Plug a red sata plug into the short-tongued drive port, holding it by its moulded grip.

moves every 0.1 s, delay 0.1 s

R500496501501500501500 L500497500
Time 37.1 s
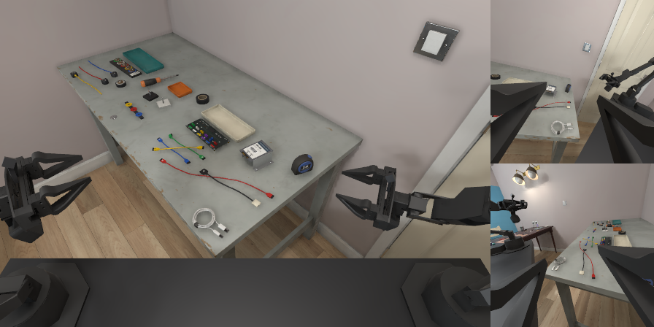C547 R556629351410509542541492591066 L424597337581508558558502418066

L501501508500501502500
L503507519500502506500
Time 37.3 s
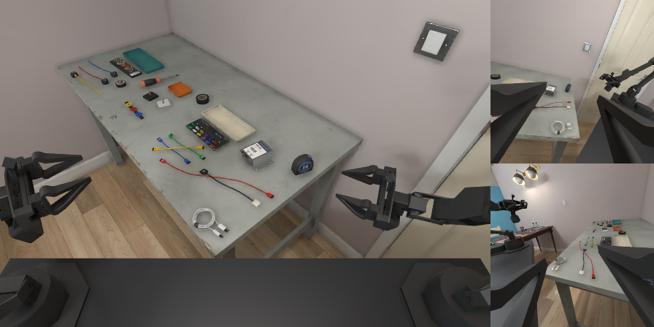C547 R556629351410509542541492591066 L424598337581508558558502418066

L507515533500504512500
L510522543500506517500
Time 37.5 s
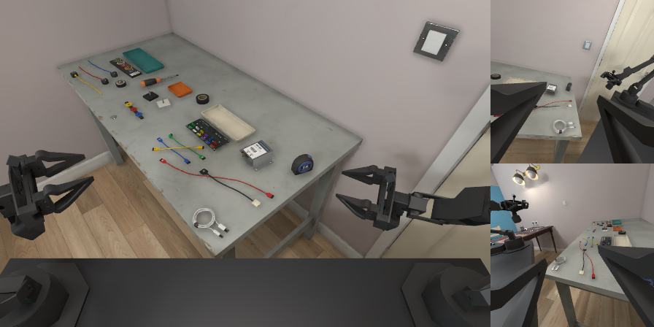C547 R556629351410509542541492591066 L425599340582511557557505418066

L513529552499508521500
L515535559499510525500
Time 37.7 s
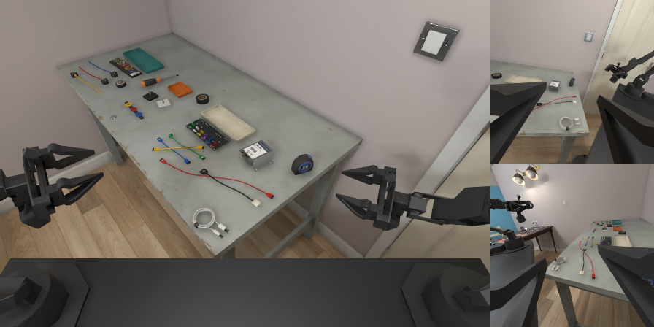C547 R556629351410509542541492591066 L426603346582519554553511416066

L517539564499511529500
L517542568499512532500
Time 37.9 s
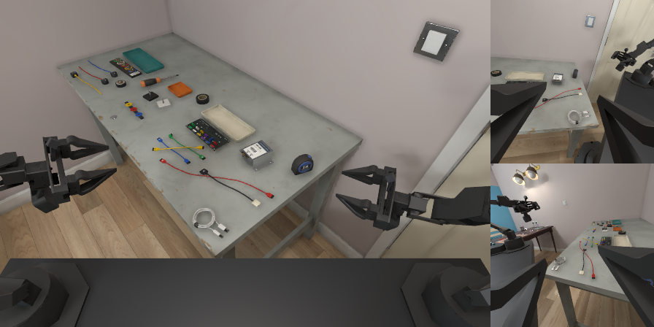C547 R556629351410509542541492591066 L428608353581528551549515414066

L516543569500513533500
L514544568500513534500
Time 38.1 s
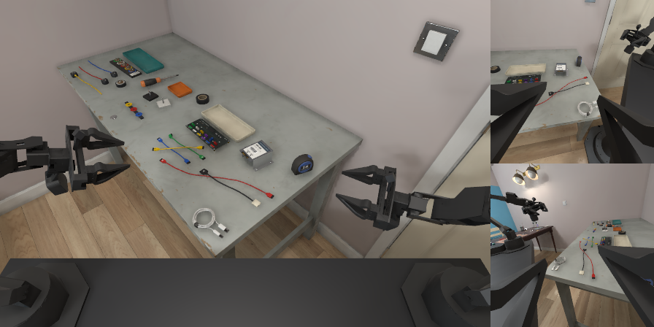C547 R556629351410509542541492591066 L431616365577546544537524410066

L512544565500514534500
L510544561500515535500
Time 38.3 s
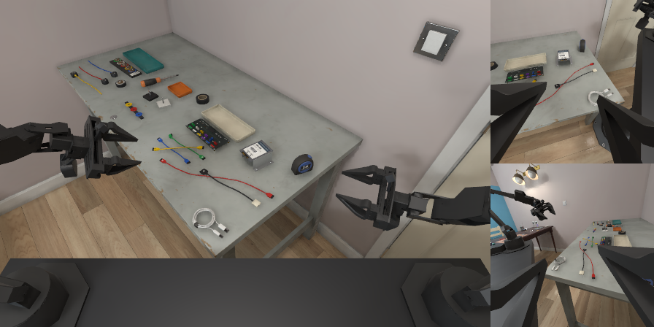C547 R556629351410509542541492591066 L433624375570560538526529408066

L508542558500515535500
L507541555501515535500
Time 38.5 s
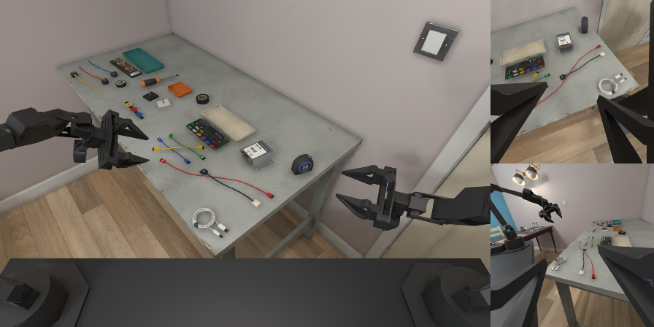C547 R556629351410509542541492591066 L435631384561573533513532406066

L505539552501515535500
L504537549501515535470
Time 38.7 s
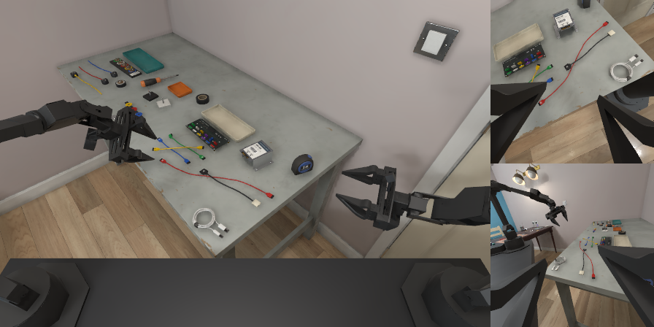C547 R556629351410509542541492591066 L435638393548583528499532405066

L502535547501515535500
L500534544501514535500
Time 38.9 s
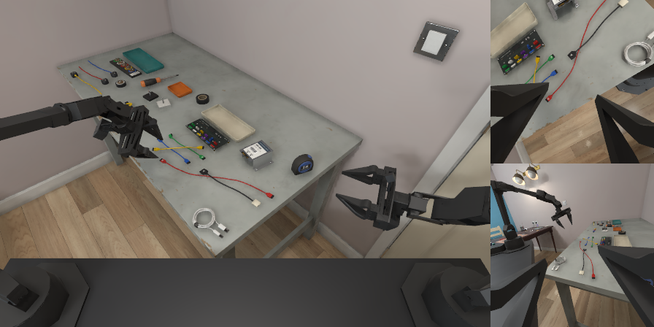C547 R556629351410509542541492591066 L436645400533591525486531406045

L498532540502514535500
L497530536502514534500
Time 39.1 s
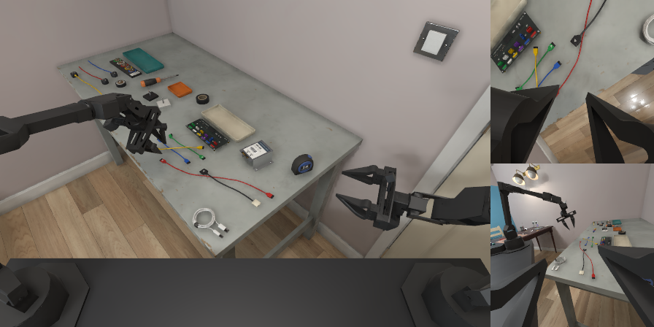C547 R556629351410509542541492591066 L435651406517596523473527407036

L497527532502513532500
L496523528501512530500
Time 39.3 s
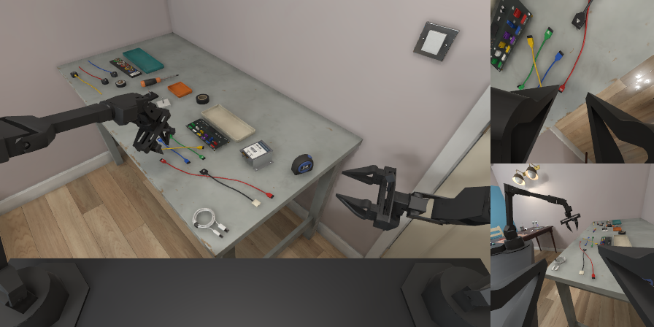C547 R556629351410509542541492591066 L434657412501597522462521410036

L496520524501511528500
L496517521501511526500
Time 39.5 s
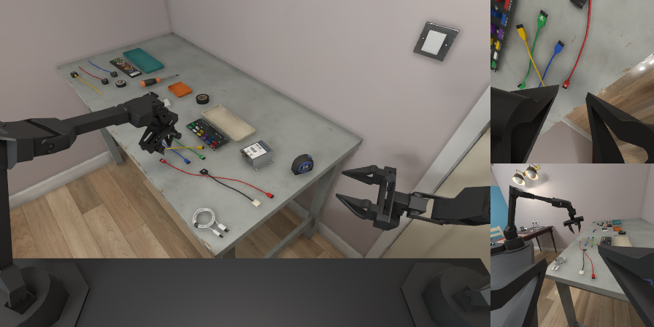C547 R556629351410509542541492591066 L434660415490597522455516412036

L497515518501509522500
L496514516501508517500
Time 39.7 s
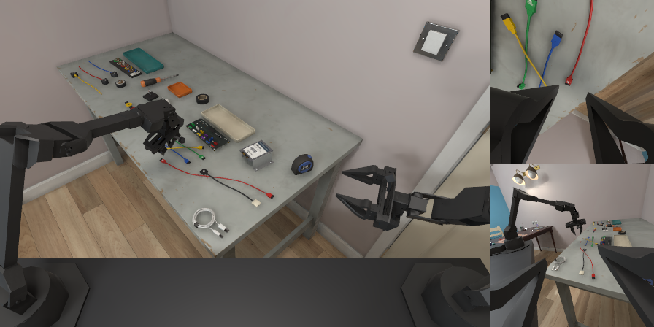C547 R556629351410509542541492591066 L432665418474594523447506416036

L495514516502505512500
L494515516503504506500
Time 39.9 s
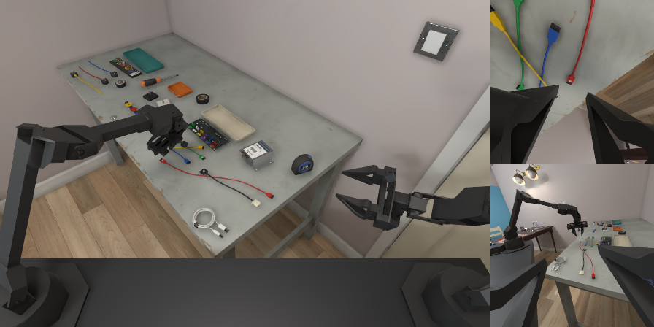C547 R556629351410509542541492591066 L432668420466591524443501418036

L495511514
hold
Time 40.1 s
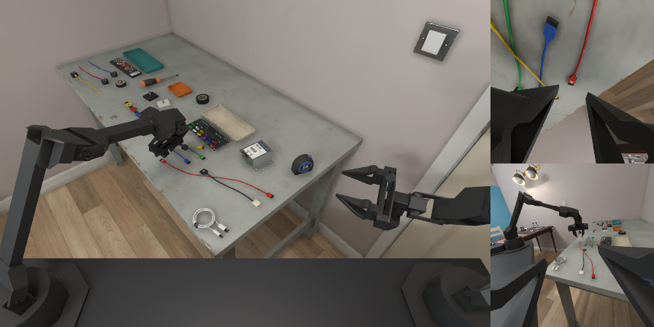C547 R556629351410509542541492591066 L431672422463590525442499419036

L498498509
L500495507
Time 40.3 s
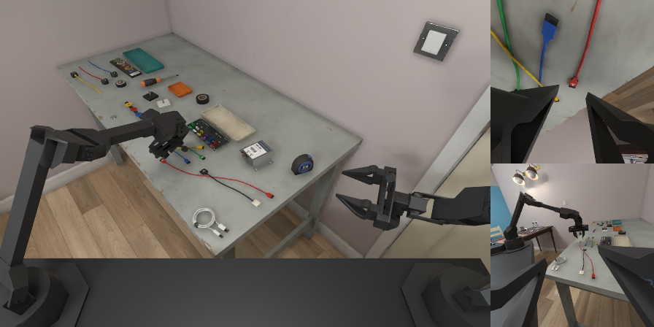C547 R556629351410509542541492591066 L430674423463589526441499419036

hold
hold
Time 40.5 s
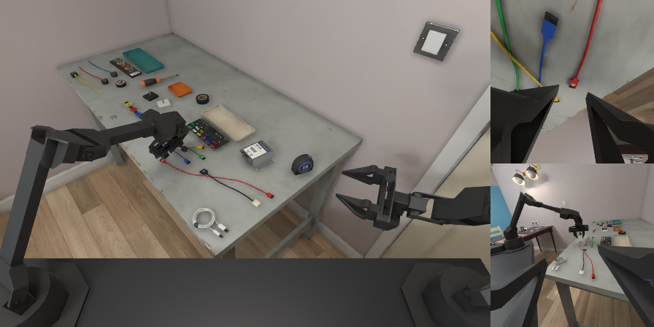C547 R556629351410509542541492591066 L430674423463589526441499419036

hold
L493506506501501499494
L485518507500502498500
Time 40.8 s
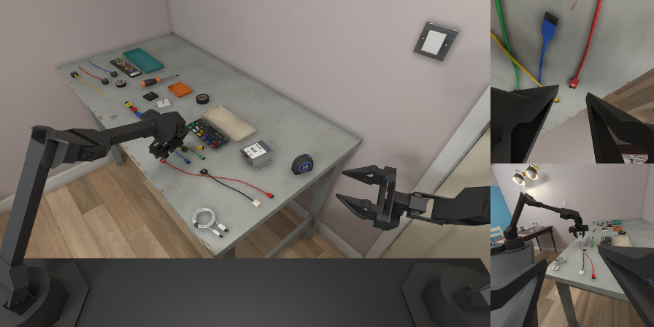C547 R556629351410509542541492591066 L430674423463589526441499419036

L481526507
L482526507500502499500
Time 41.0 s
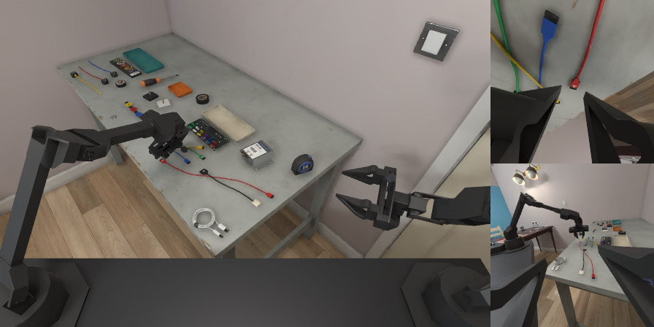C547 R556629351410509542541492591066 L429676424464590526440500420030

L488517506
hold
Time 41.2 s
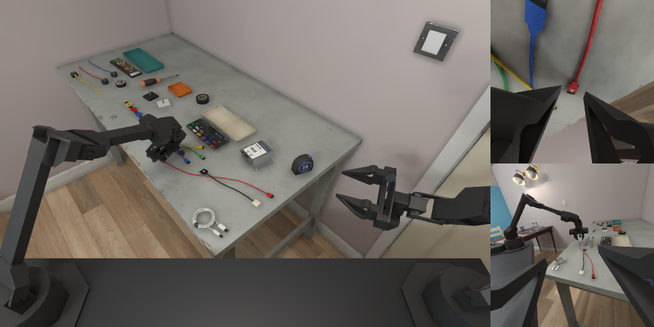C547 R556629351410509542541492591066 L426681424465590526440499420030

hold
hold
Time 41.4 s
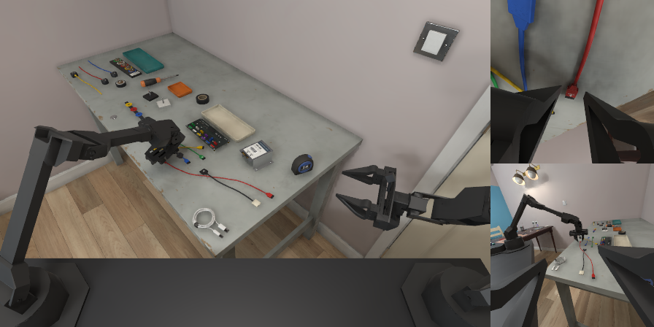C547 R556629351410509542541492591066 L425684425465590526439499420030

hold
L500497505501501499494
L500497508502501498490
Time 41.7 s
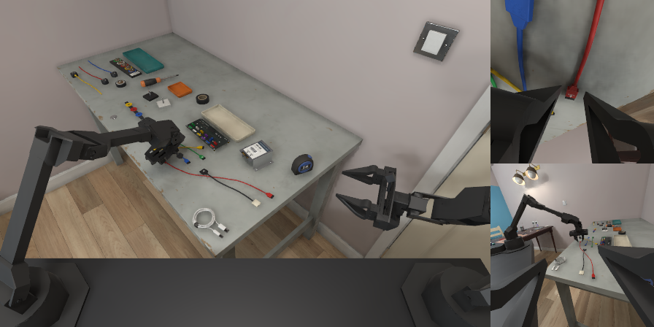C547 R556629351410509542541492591066 L424684425465590526439500421030

hold
L500496508
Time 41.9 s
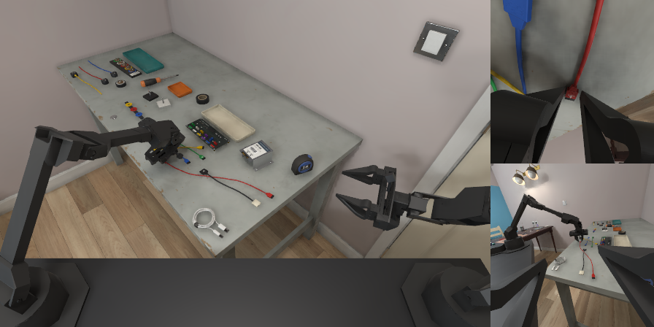C547 R556629351410509542541492591066 L424684425466590526439499421020

L500496508502499498479
hold
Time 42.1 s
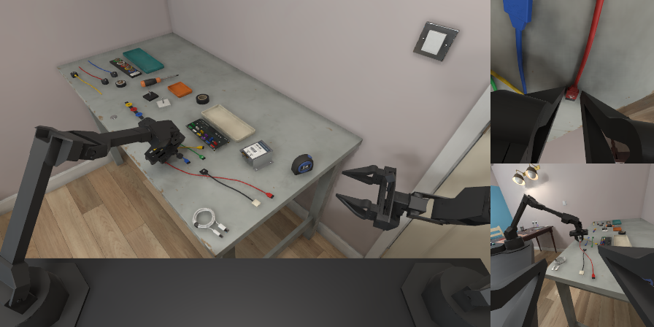C547 R556629351410509542541492591066 L424684425466590526438499421021

hold
L500496505502500499500
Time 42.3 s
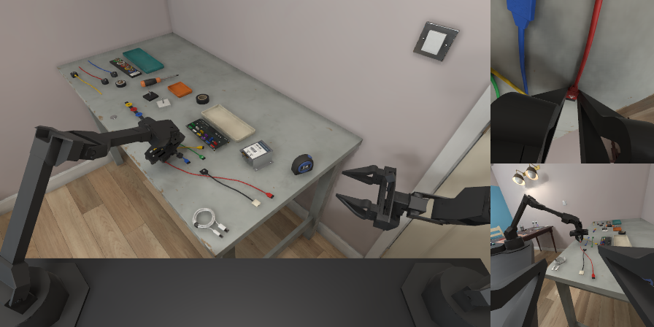C547 R556629351410509542541492591066 L424684426466591526439500421013

L500496505
hold
hold
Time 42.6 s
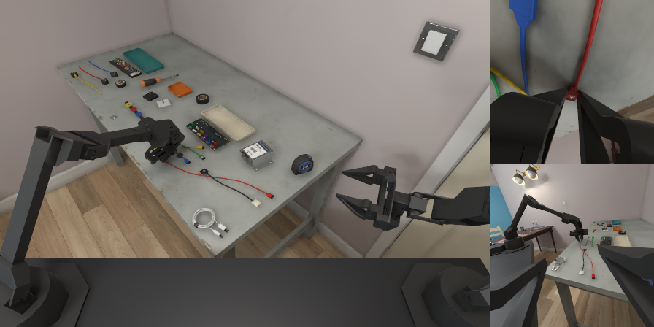C547 R556629351410509542541492591066 L425684426467591526439501421013

L503476507504500498500
L506458508505500497500
L507447508506500497500
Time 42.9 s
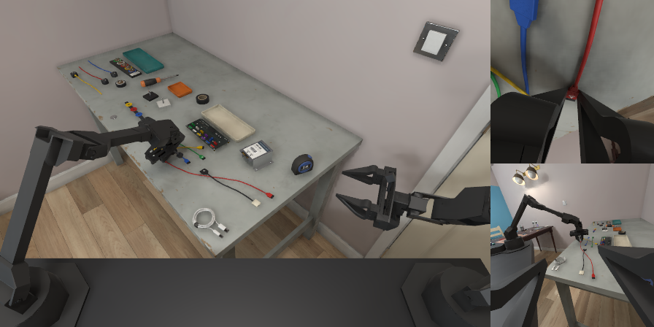C547 R556629351410509542541492591066 L425684426467591526439500421013

L508440508
L508445508
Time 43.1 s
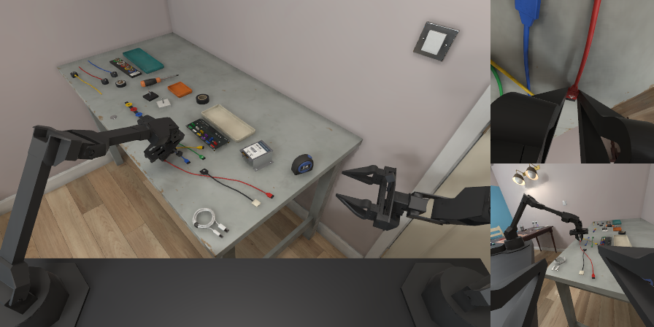C547 R556629351410509542541492591066 L425681426467591526439500421013

hold
hold
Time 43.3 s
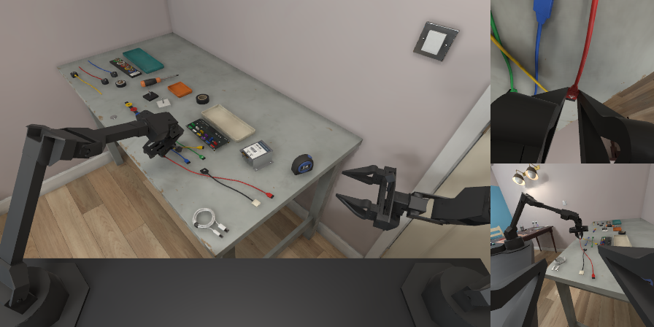C547 R556629351410509542541492591066 L425676426467591527439501421013

hold
L508463509506504497500
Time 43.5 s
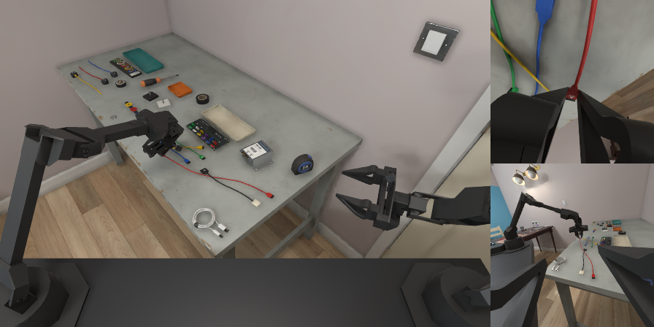C547 R556629351410509542541492591066 L425676426467591526439501421013

L511457509506508497500
L514452509506515497500
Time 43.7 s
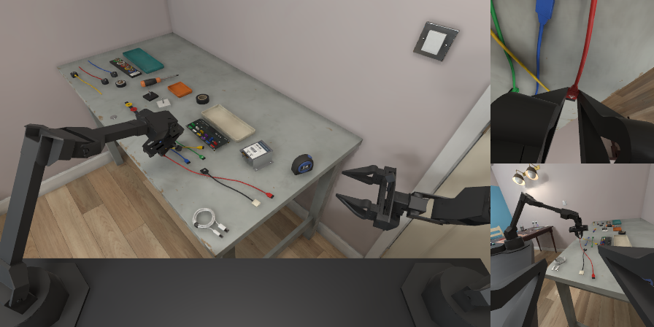C547 R556629351410509542541492591066 L425675426467591527438501422013

L517452508506522497500
L520452506505527498500
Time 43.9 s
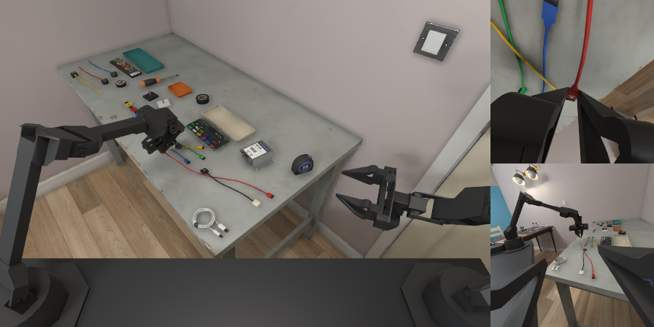C547 R556629351410509542541492591066 L427672426470591530431501427013

L524453505505531498500
L527454504505532498500
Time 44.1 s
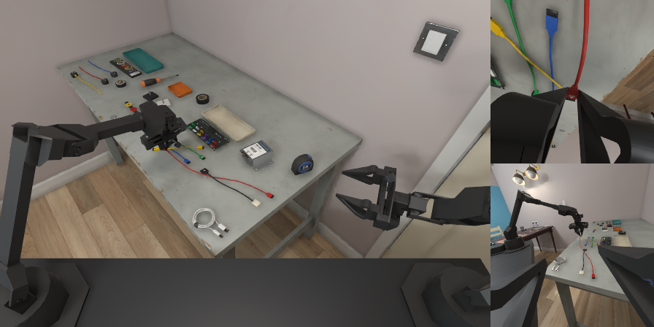C547 R556629351410509542541492591066 L429669427473591533424501435013

L530456503506533497500
L533458502506533497500
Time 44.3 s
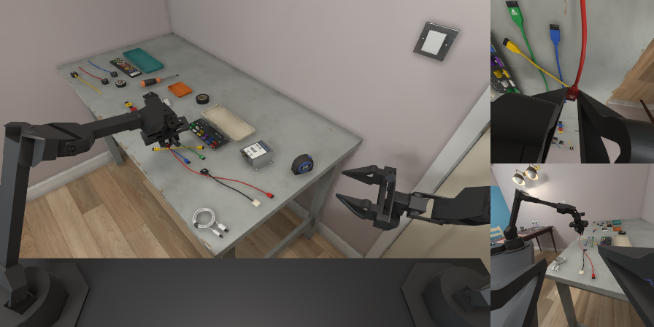C547 R556629351410509542541492591066 L433665427481591537411500454013

L536460501506533497500
L540461501506533497500
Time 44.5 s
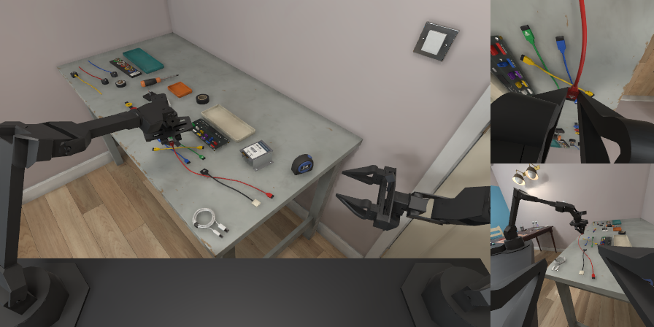C547 R556629351410509542541492591066 L438663427488591540404500471013

L542463500506533497500
L544476498505533498500
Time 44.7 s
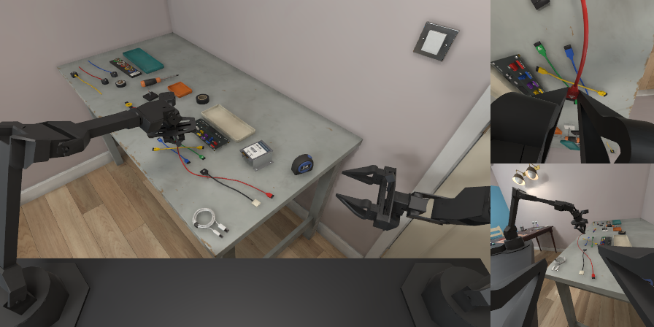C547 R556629351410509542541492591066 L443661426496591542401500489013

L545488497503533498500
L547492496502532498500
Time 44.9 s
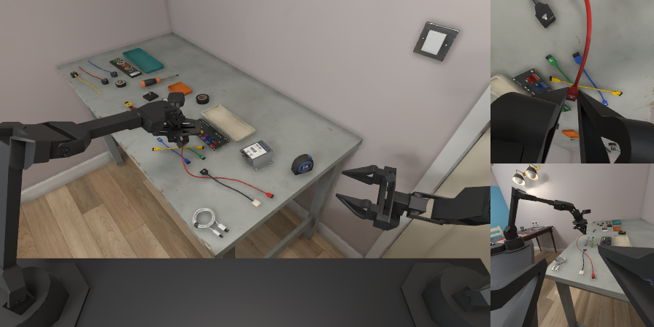C547 R556629351410509542541492591066 L449661425503591542400500508013

L548496494502532498500
L548500492501532499500
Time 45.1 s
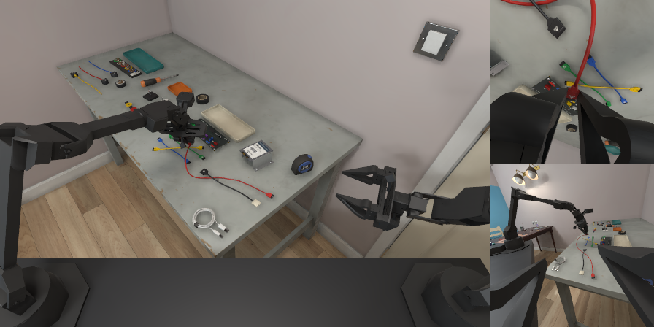C547 R556629351410509542541492591066 L455661424511591540403500526013

L548500490501533499500
L547500490501532499500
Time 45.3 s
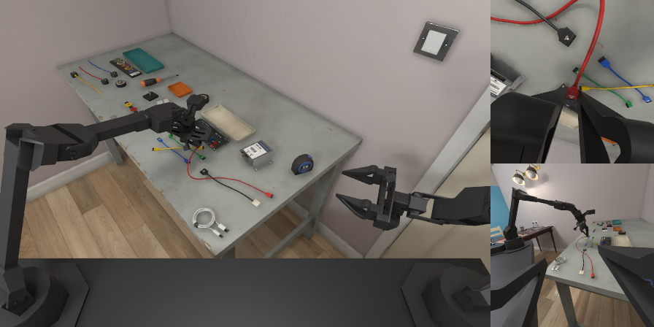C547 R556629351410509542541492591066 L461662423516591538408500539013

L546501490501531498500
L543501491501529498500
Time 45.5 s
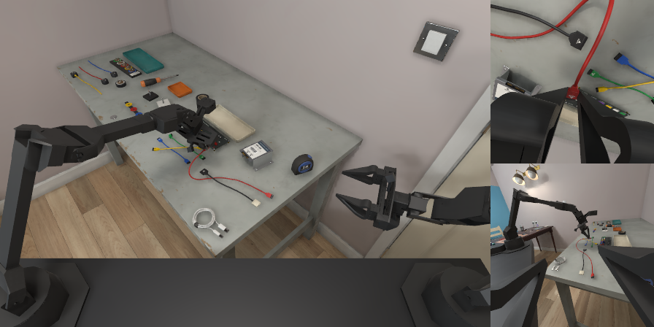C547 R556629351410509542541492591066 L469664420523591533419499559013

L539501492501527498500
L535501494501525498500
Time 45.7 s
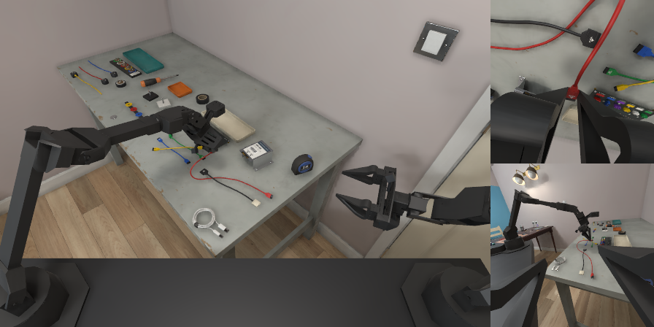C547 R556629351410509542541492591066 L475665418529591529430499571013

L532501495500522498500
L532501496501516499500
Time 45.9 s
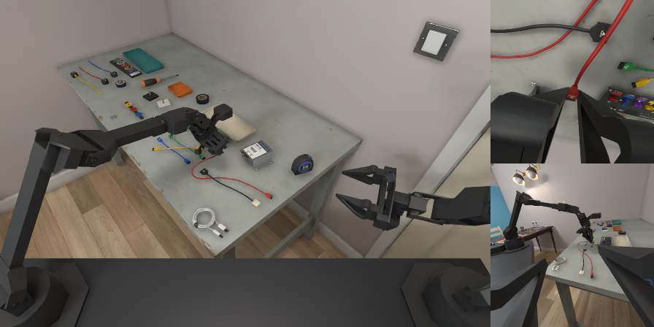C547 R556629351410509542541492591066 L480667417533591525441500581013

L533502496501509499500
L533503498
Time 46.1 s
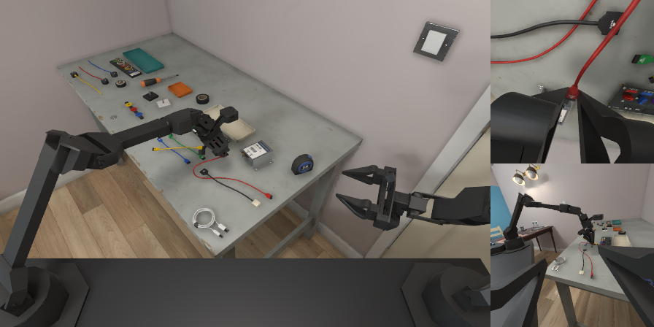C547 R556629351410509542541492591066 L484668416534591521448500585013

L530503499
L522500501
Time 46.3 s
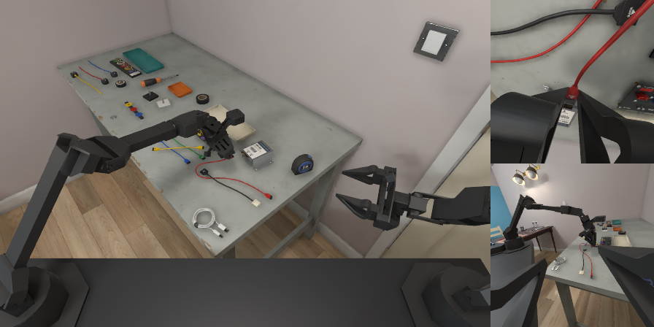C547 R556629351410509542541492591066 L488670416535591520449500586013

hold
hold
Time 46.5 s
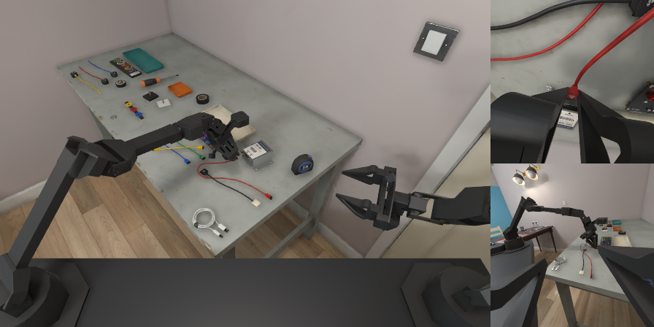C547 R556629351410509542541492591066 L491672415535592520450500586013

hold
hold
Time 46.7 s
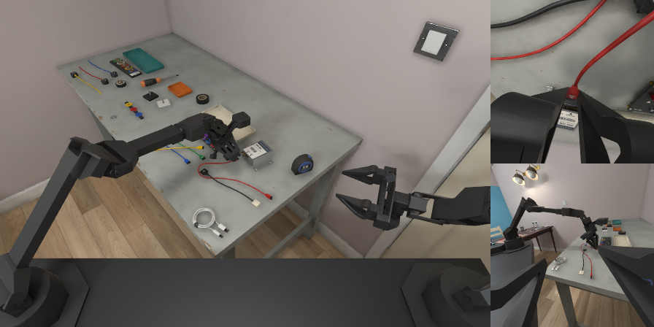C547 R556629351410509542541492591066 L492672415535592520450500586013

hold
hold
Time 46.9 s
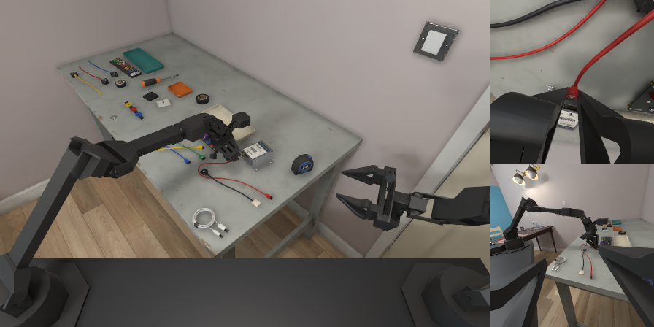C547 R556629351410509542541492591066 L492672416535592520450500586013

hold
L509491502502501498500
L514493503
L518494503503501498500
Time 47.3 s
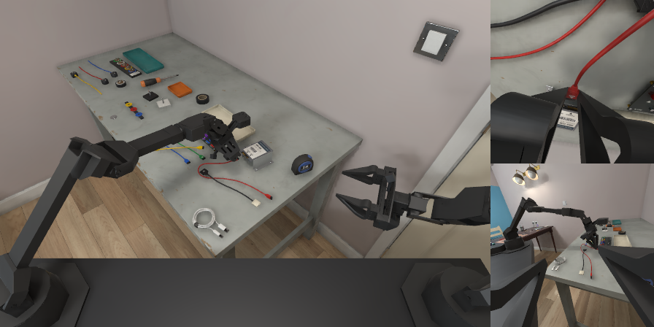C547 R556629351410509542541492591066 L492672416535591520450500586013

L519494503
L518493504503500498500
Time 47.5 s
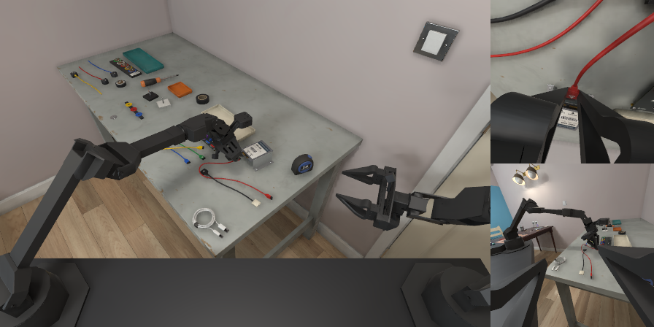C547 R556629351410509542541492591066 L494673416535591521450500587013

L515492504
hold
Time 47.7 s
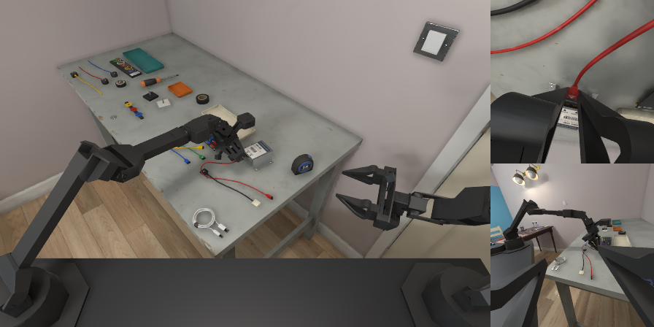C547 R556629351410509542541492591066 L496673416536591521450499587013

hold
hold
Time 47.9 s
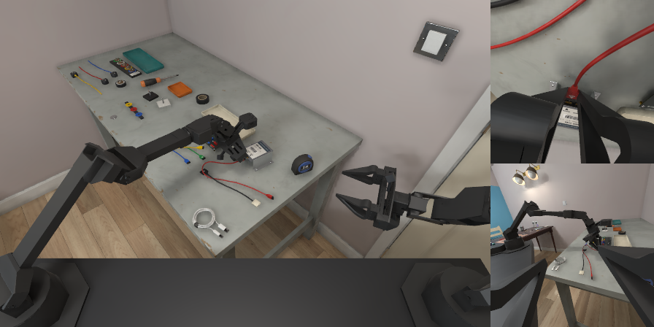C547 R556629351410509542541492591066 L498674417536591522450499587013

L505490502
hold
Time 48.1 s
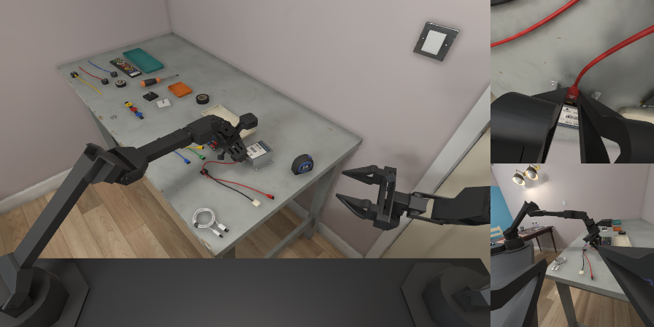C547 R556629351410509542541492591066 L498674417536591522450499587013

hold
hold
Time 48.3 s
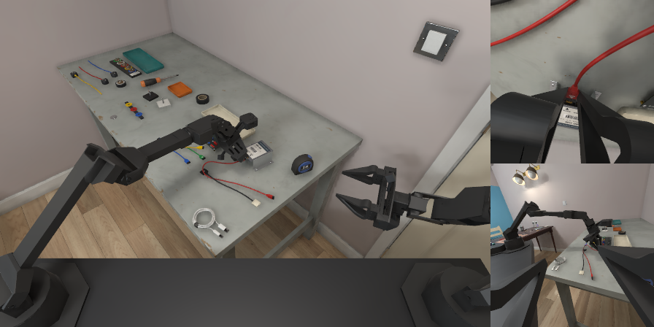C547 R556629351410509542541492591066 L498674417536591522450499587013

L506489503502501498500
L507489504
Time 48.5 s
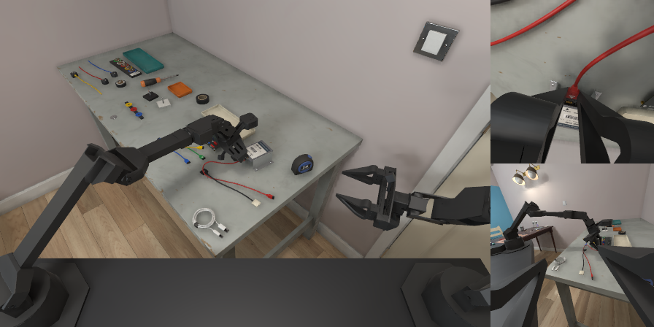C547 R556629351410509542541492591066 L498674417536591522450499587013

L509490505
L509490504
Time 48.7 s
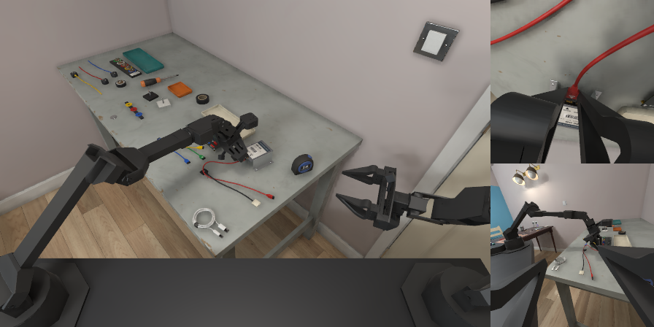C547 R556629351410509542541492591066 L498674417536591522450499587013

L508489504
hold
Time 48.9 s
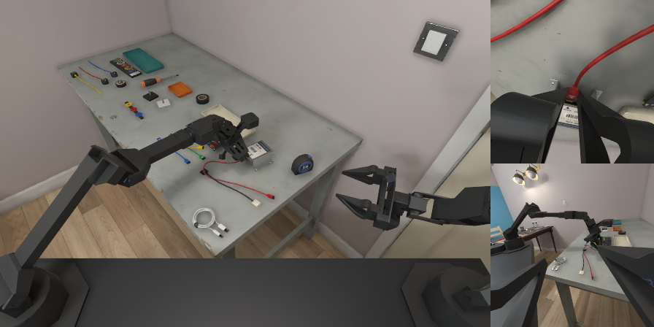C547 R556629351410509542541492591066 L499674417536591522451499587013

hold
hold
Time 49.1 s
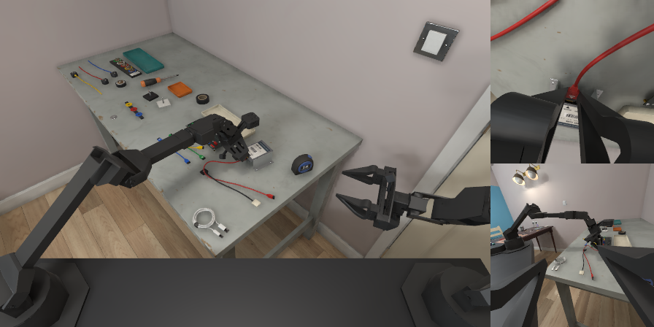C547 R556629351410509542541492591066 L499674418536591521451499587013

hold
hold
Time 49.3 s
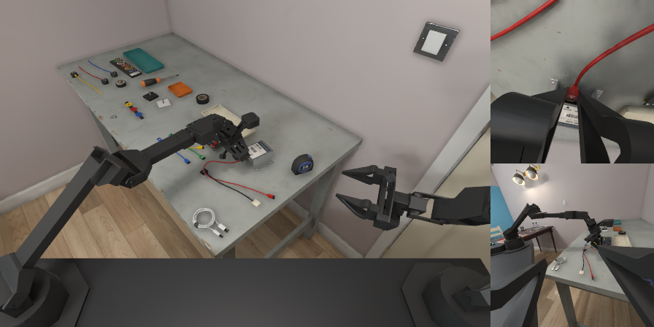C547 R556629351410509542541492591066 L499674418536591521451499587013

hold
hold
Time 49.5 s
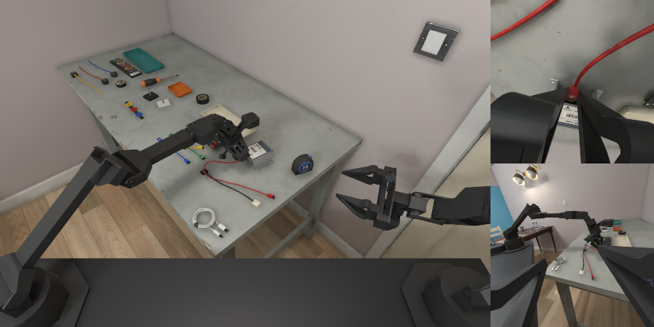C547 R556629351410509542541492591066 L499674418536591521451499587013

hold
L509486503503500497500
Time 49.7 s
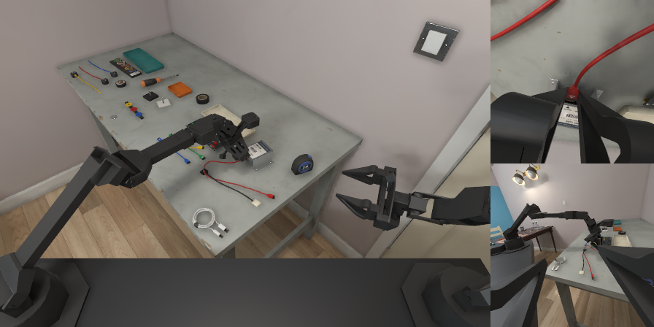C547 R556629351410509542541492591066 L499674418536591521451499587013

L512483503504500496500
L515481503505500495500
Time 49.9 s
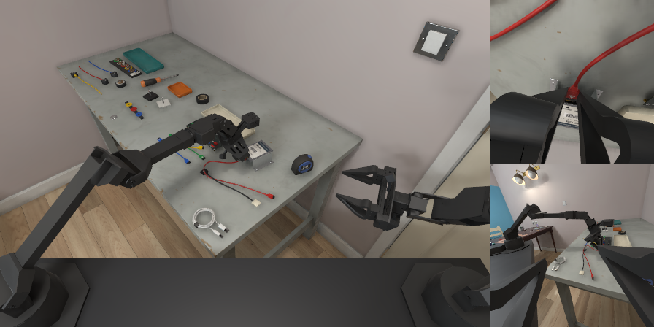C547 R556629351410509542541492591066 L499674418536591521451499587013

L516479503
L516479503
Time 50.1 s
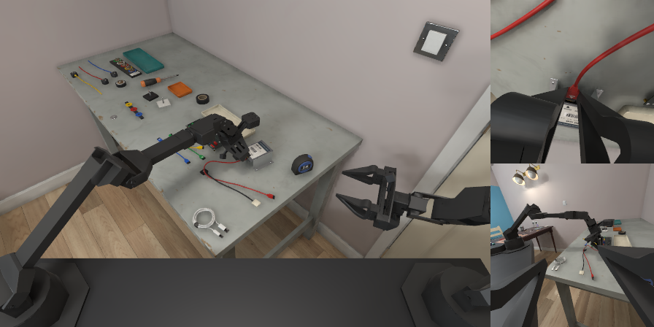C547 R556629351410509542541492591066 L500674418536591522451499587013

hold
L515479502504501495500
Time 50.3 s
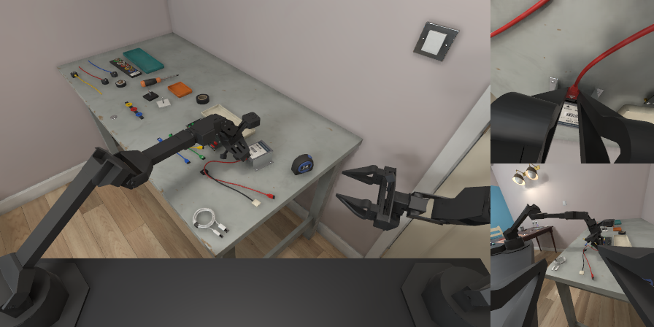C547 R556629351410509542541492591066 L500674418536591522450498587013

hold
hold
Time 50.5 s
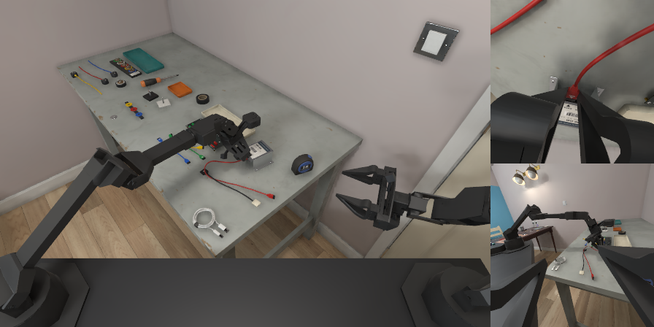C547 R556629351410509542541492591066 L500674418536591522450498587013

hold
L510470504
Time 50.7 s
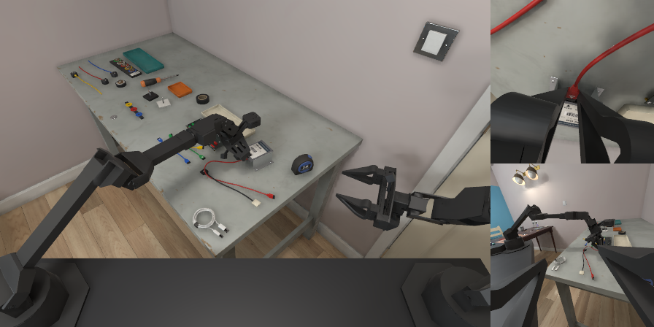C547 R556629351410509542541492591066 L500674418536591522450498587013

L506462505505500494500
L505461506
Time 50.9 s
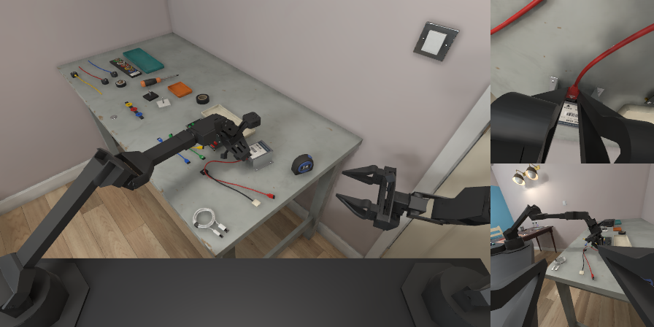C547 R556629351410509542541492591066 L500674418536591522450498587013

L504462506
L504462506505500495500
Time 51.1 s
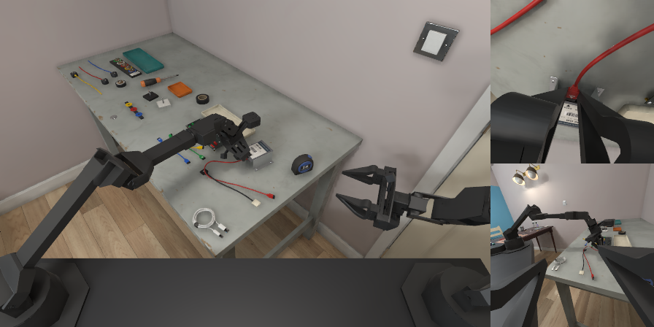C547 R556629351410509542541492591066 L500674418536591522450499587013

hold
hold
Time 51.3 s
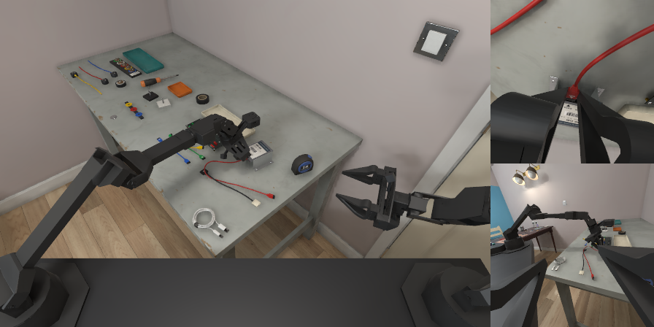C547 R556629351410509542541492591066 L500674418536590522450499587013

L504462506505500496521
hold
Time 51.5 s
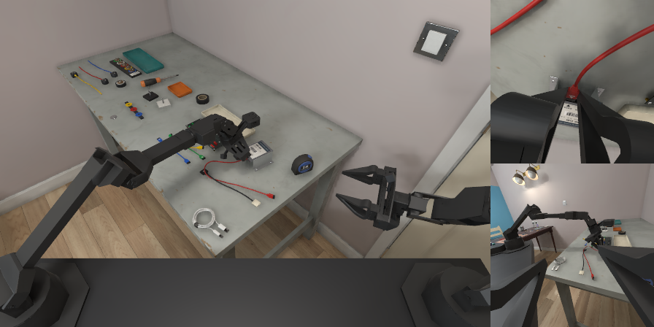C547 R556629351410509542541492591066 L500674418536590522450499587013

hold
hold
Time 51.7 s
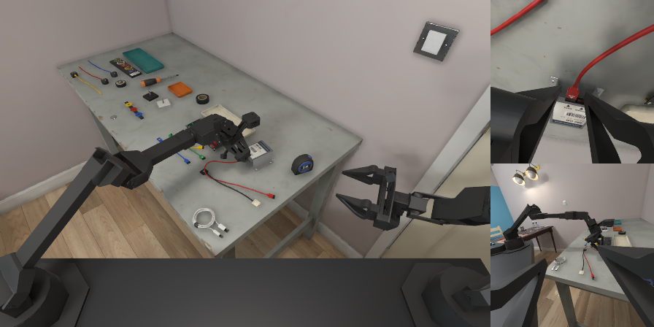C547 R556629351410509542541492591066 L500674418536591522450499587034

L504460506
L501449503
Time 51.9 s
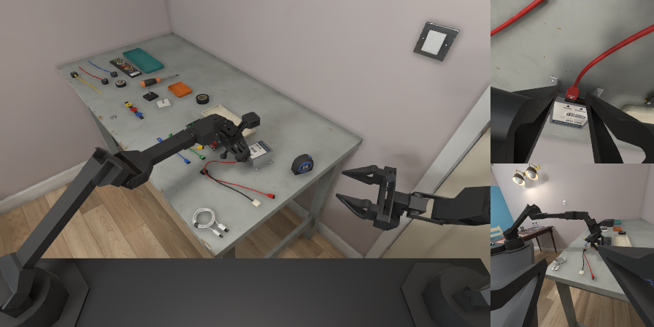C547 R556629351410509542541492591066 L500674418536591522450499587034

L496436499505500495500
L489420494
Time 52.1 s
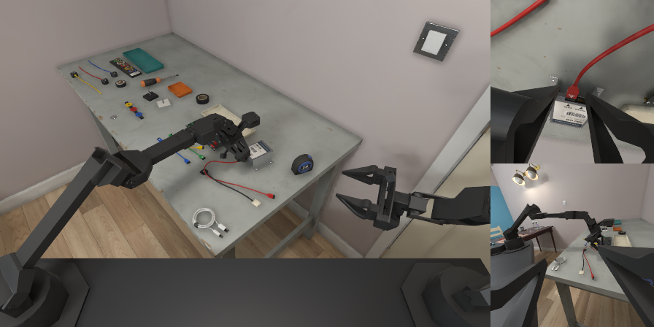C547 R556629351410509542541492591066 L500673418536591522450499587034

L483412490
L481414490
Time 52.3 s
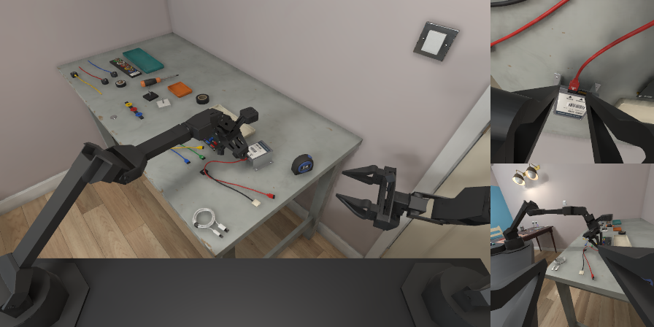C547 R556629351410509542541492591066 L498666416536591522451499587034

L482423491
L487439494
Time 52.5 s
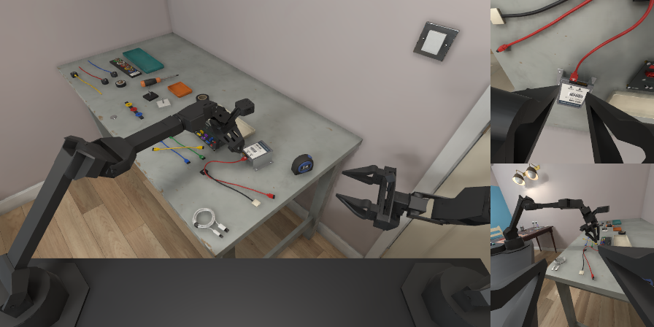C547 R556629351410509542541492591066 L495657414537590522450499587034

hold
hold
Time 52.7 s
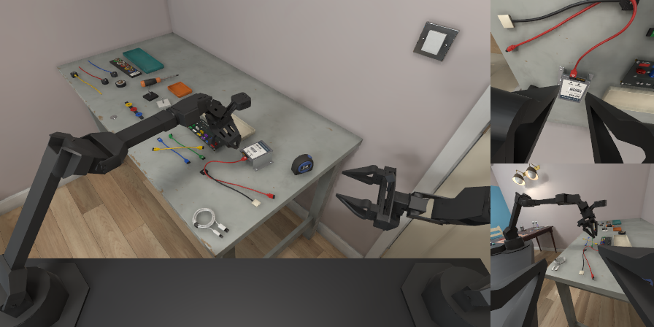C547 R556629351410509542541492591066 L493653413537590523450499587034

hold
L499468501
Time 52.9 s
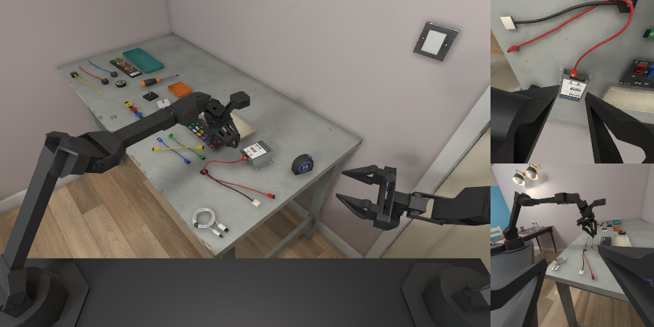C547 R556629351410509542541492591066 L492652413537590523450499587034

hold
hold
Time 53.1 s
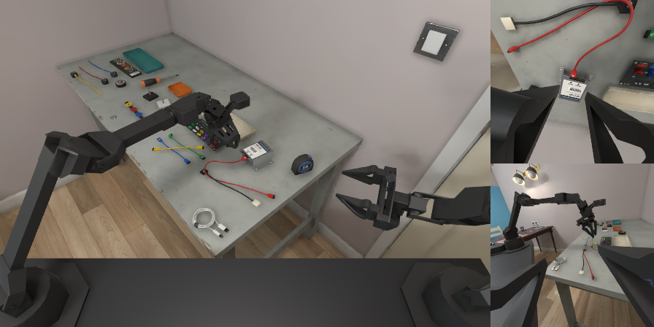C547 R556629351410509542541492591066 L492652412537590522450499587034

hold
hold
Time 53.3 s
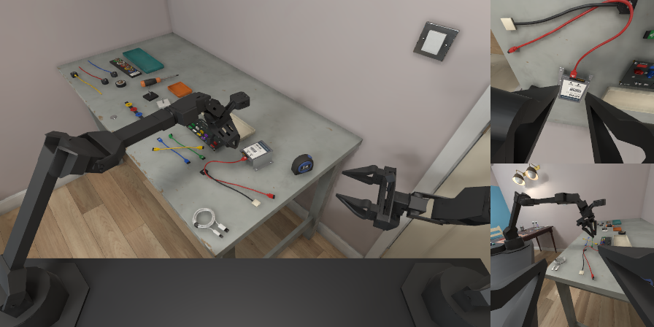C547 R556629351410509542541492591066 L492652412537590522450499587034

hold
hold
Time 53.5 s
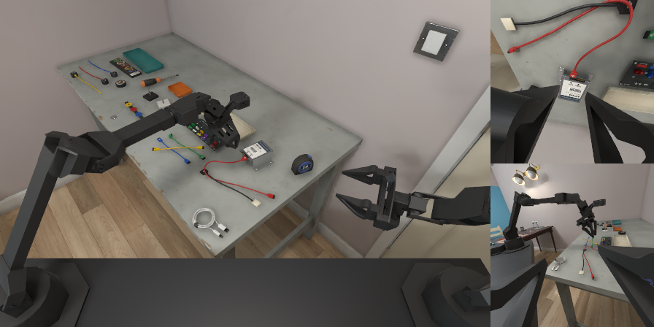C547 R556629351410509542541492591066 L492652412537590522450499587034

done
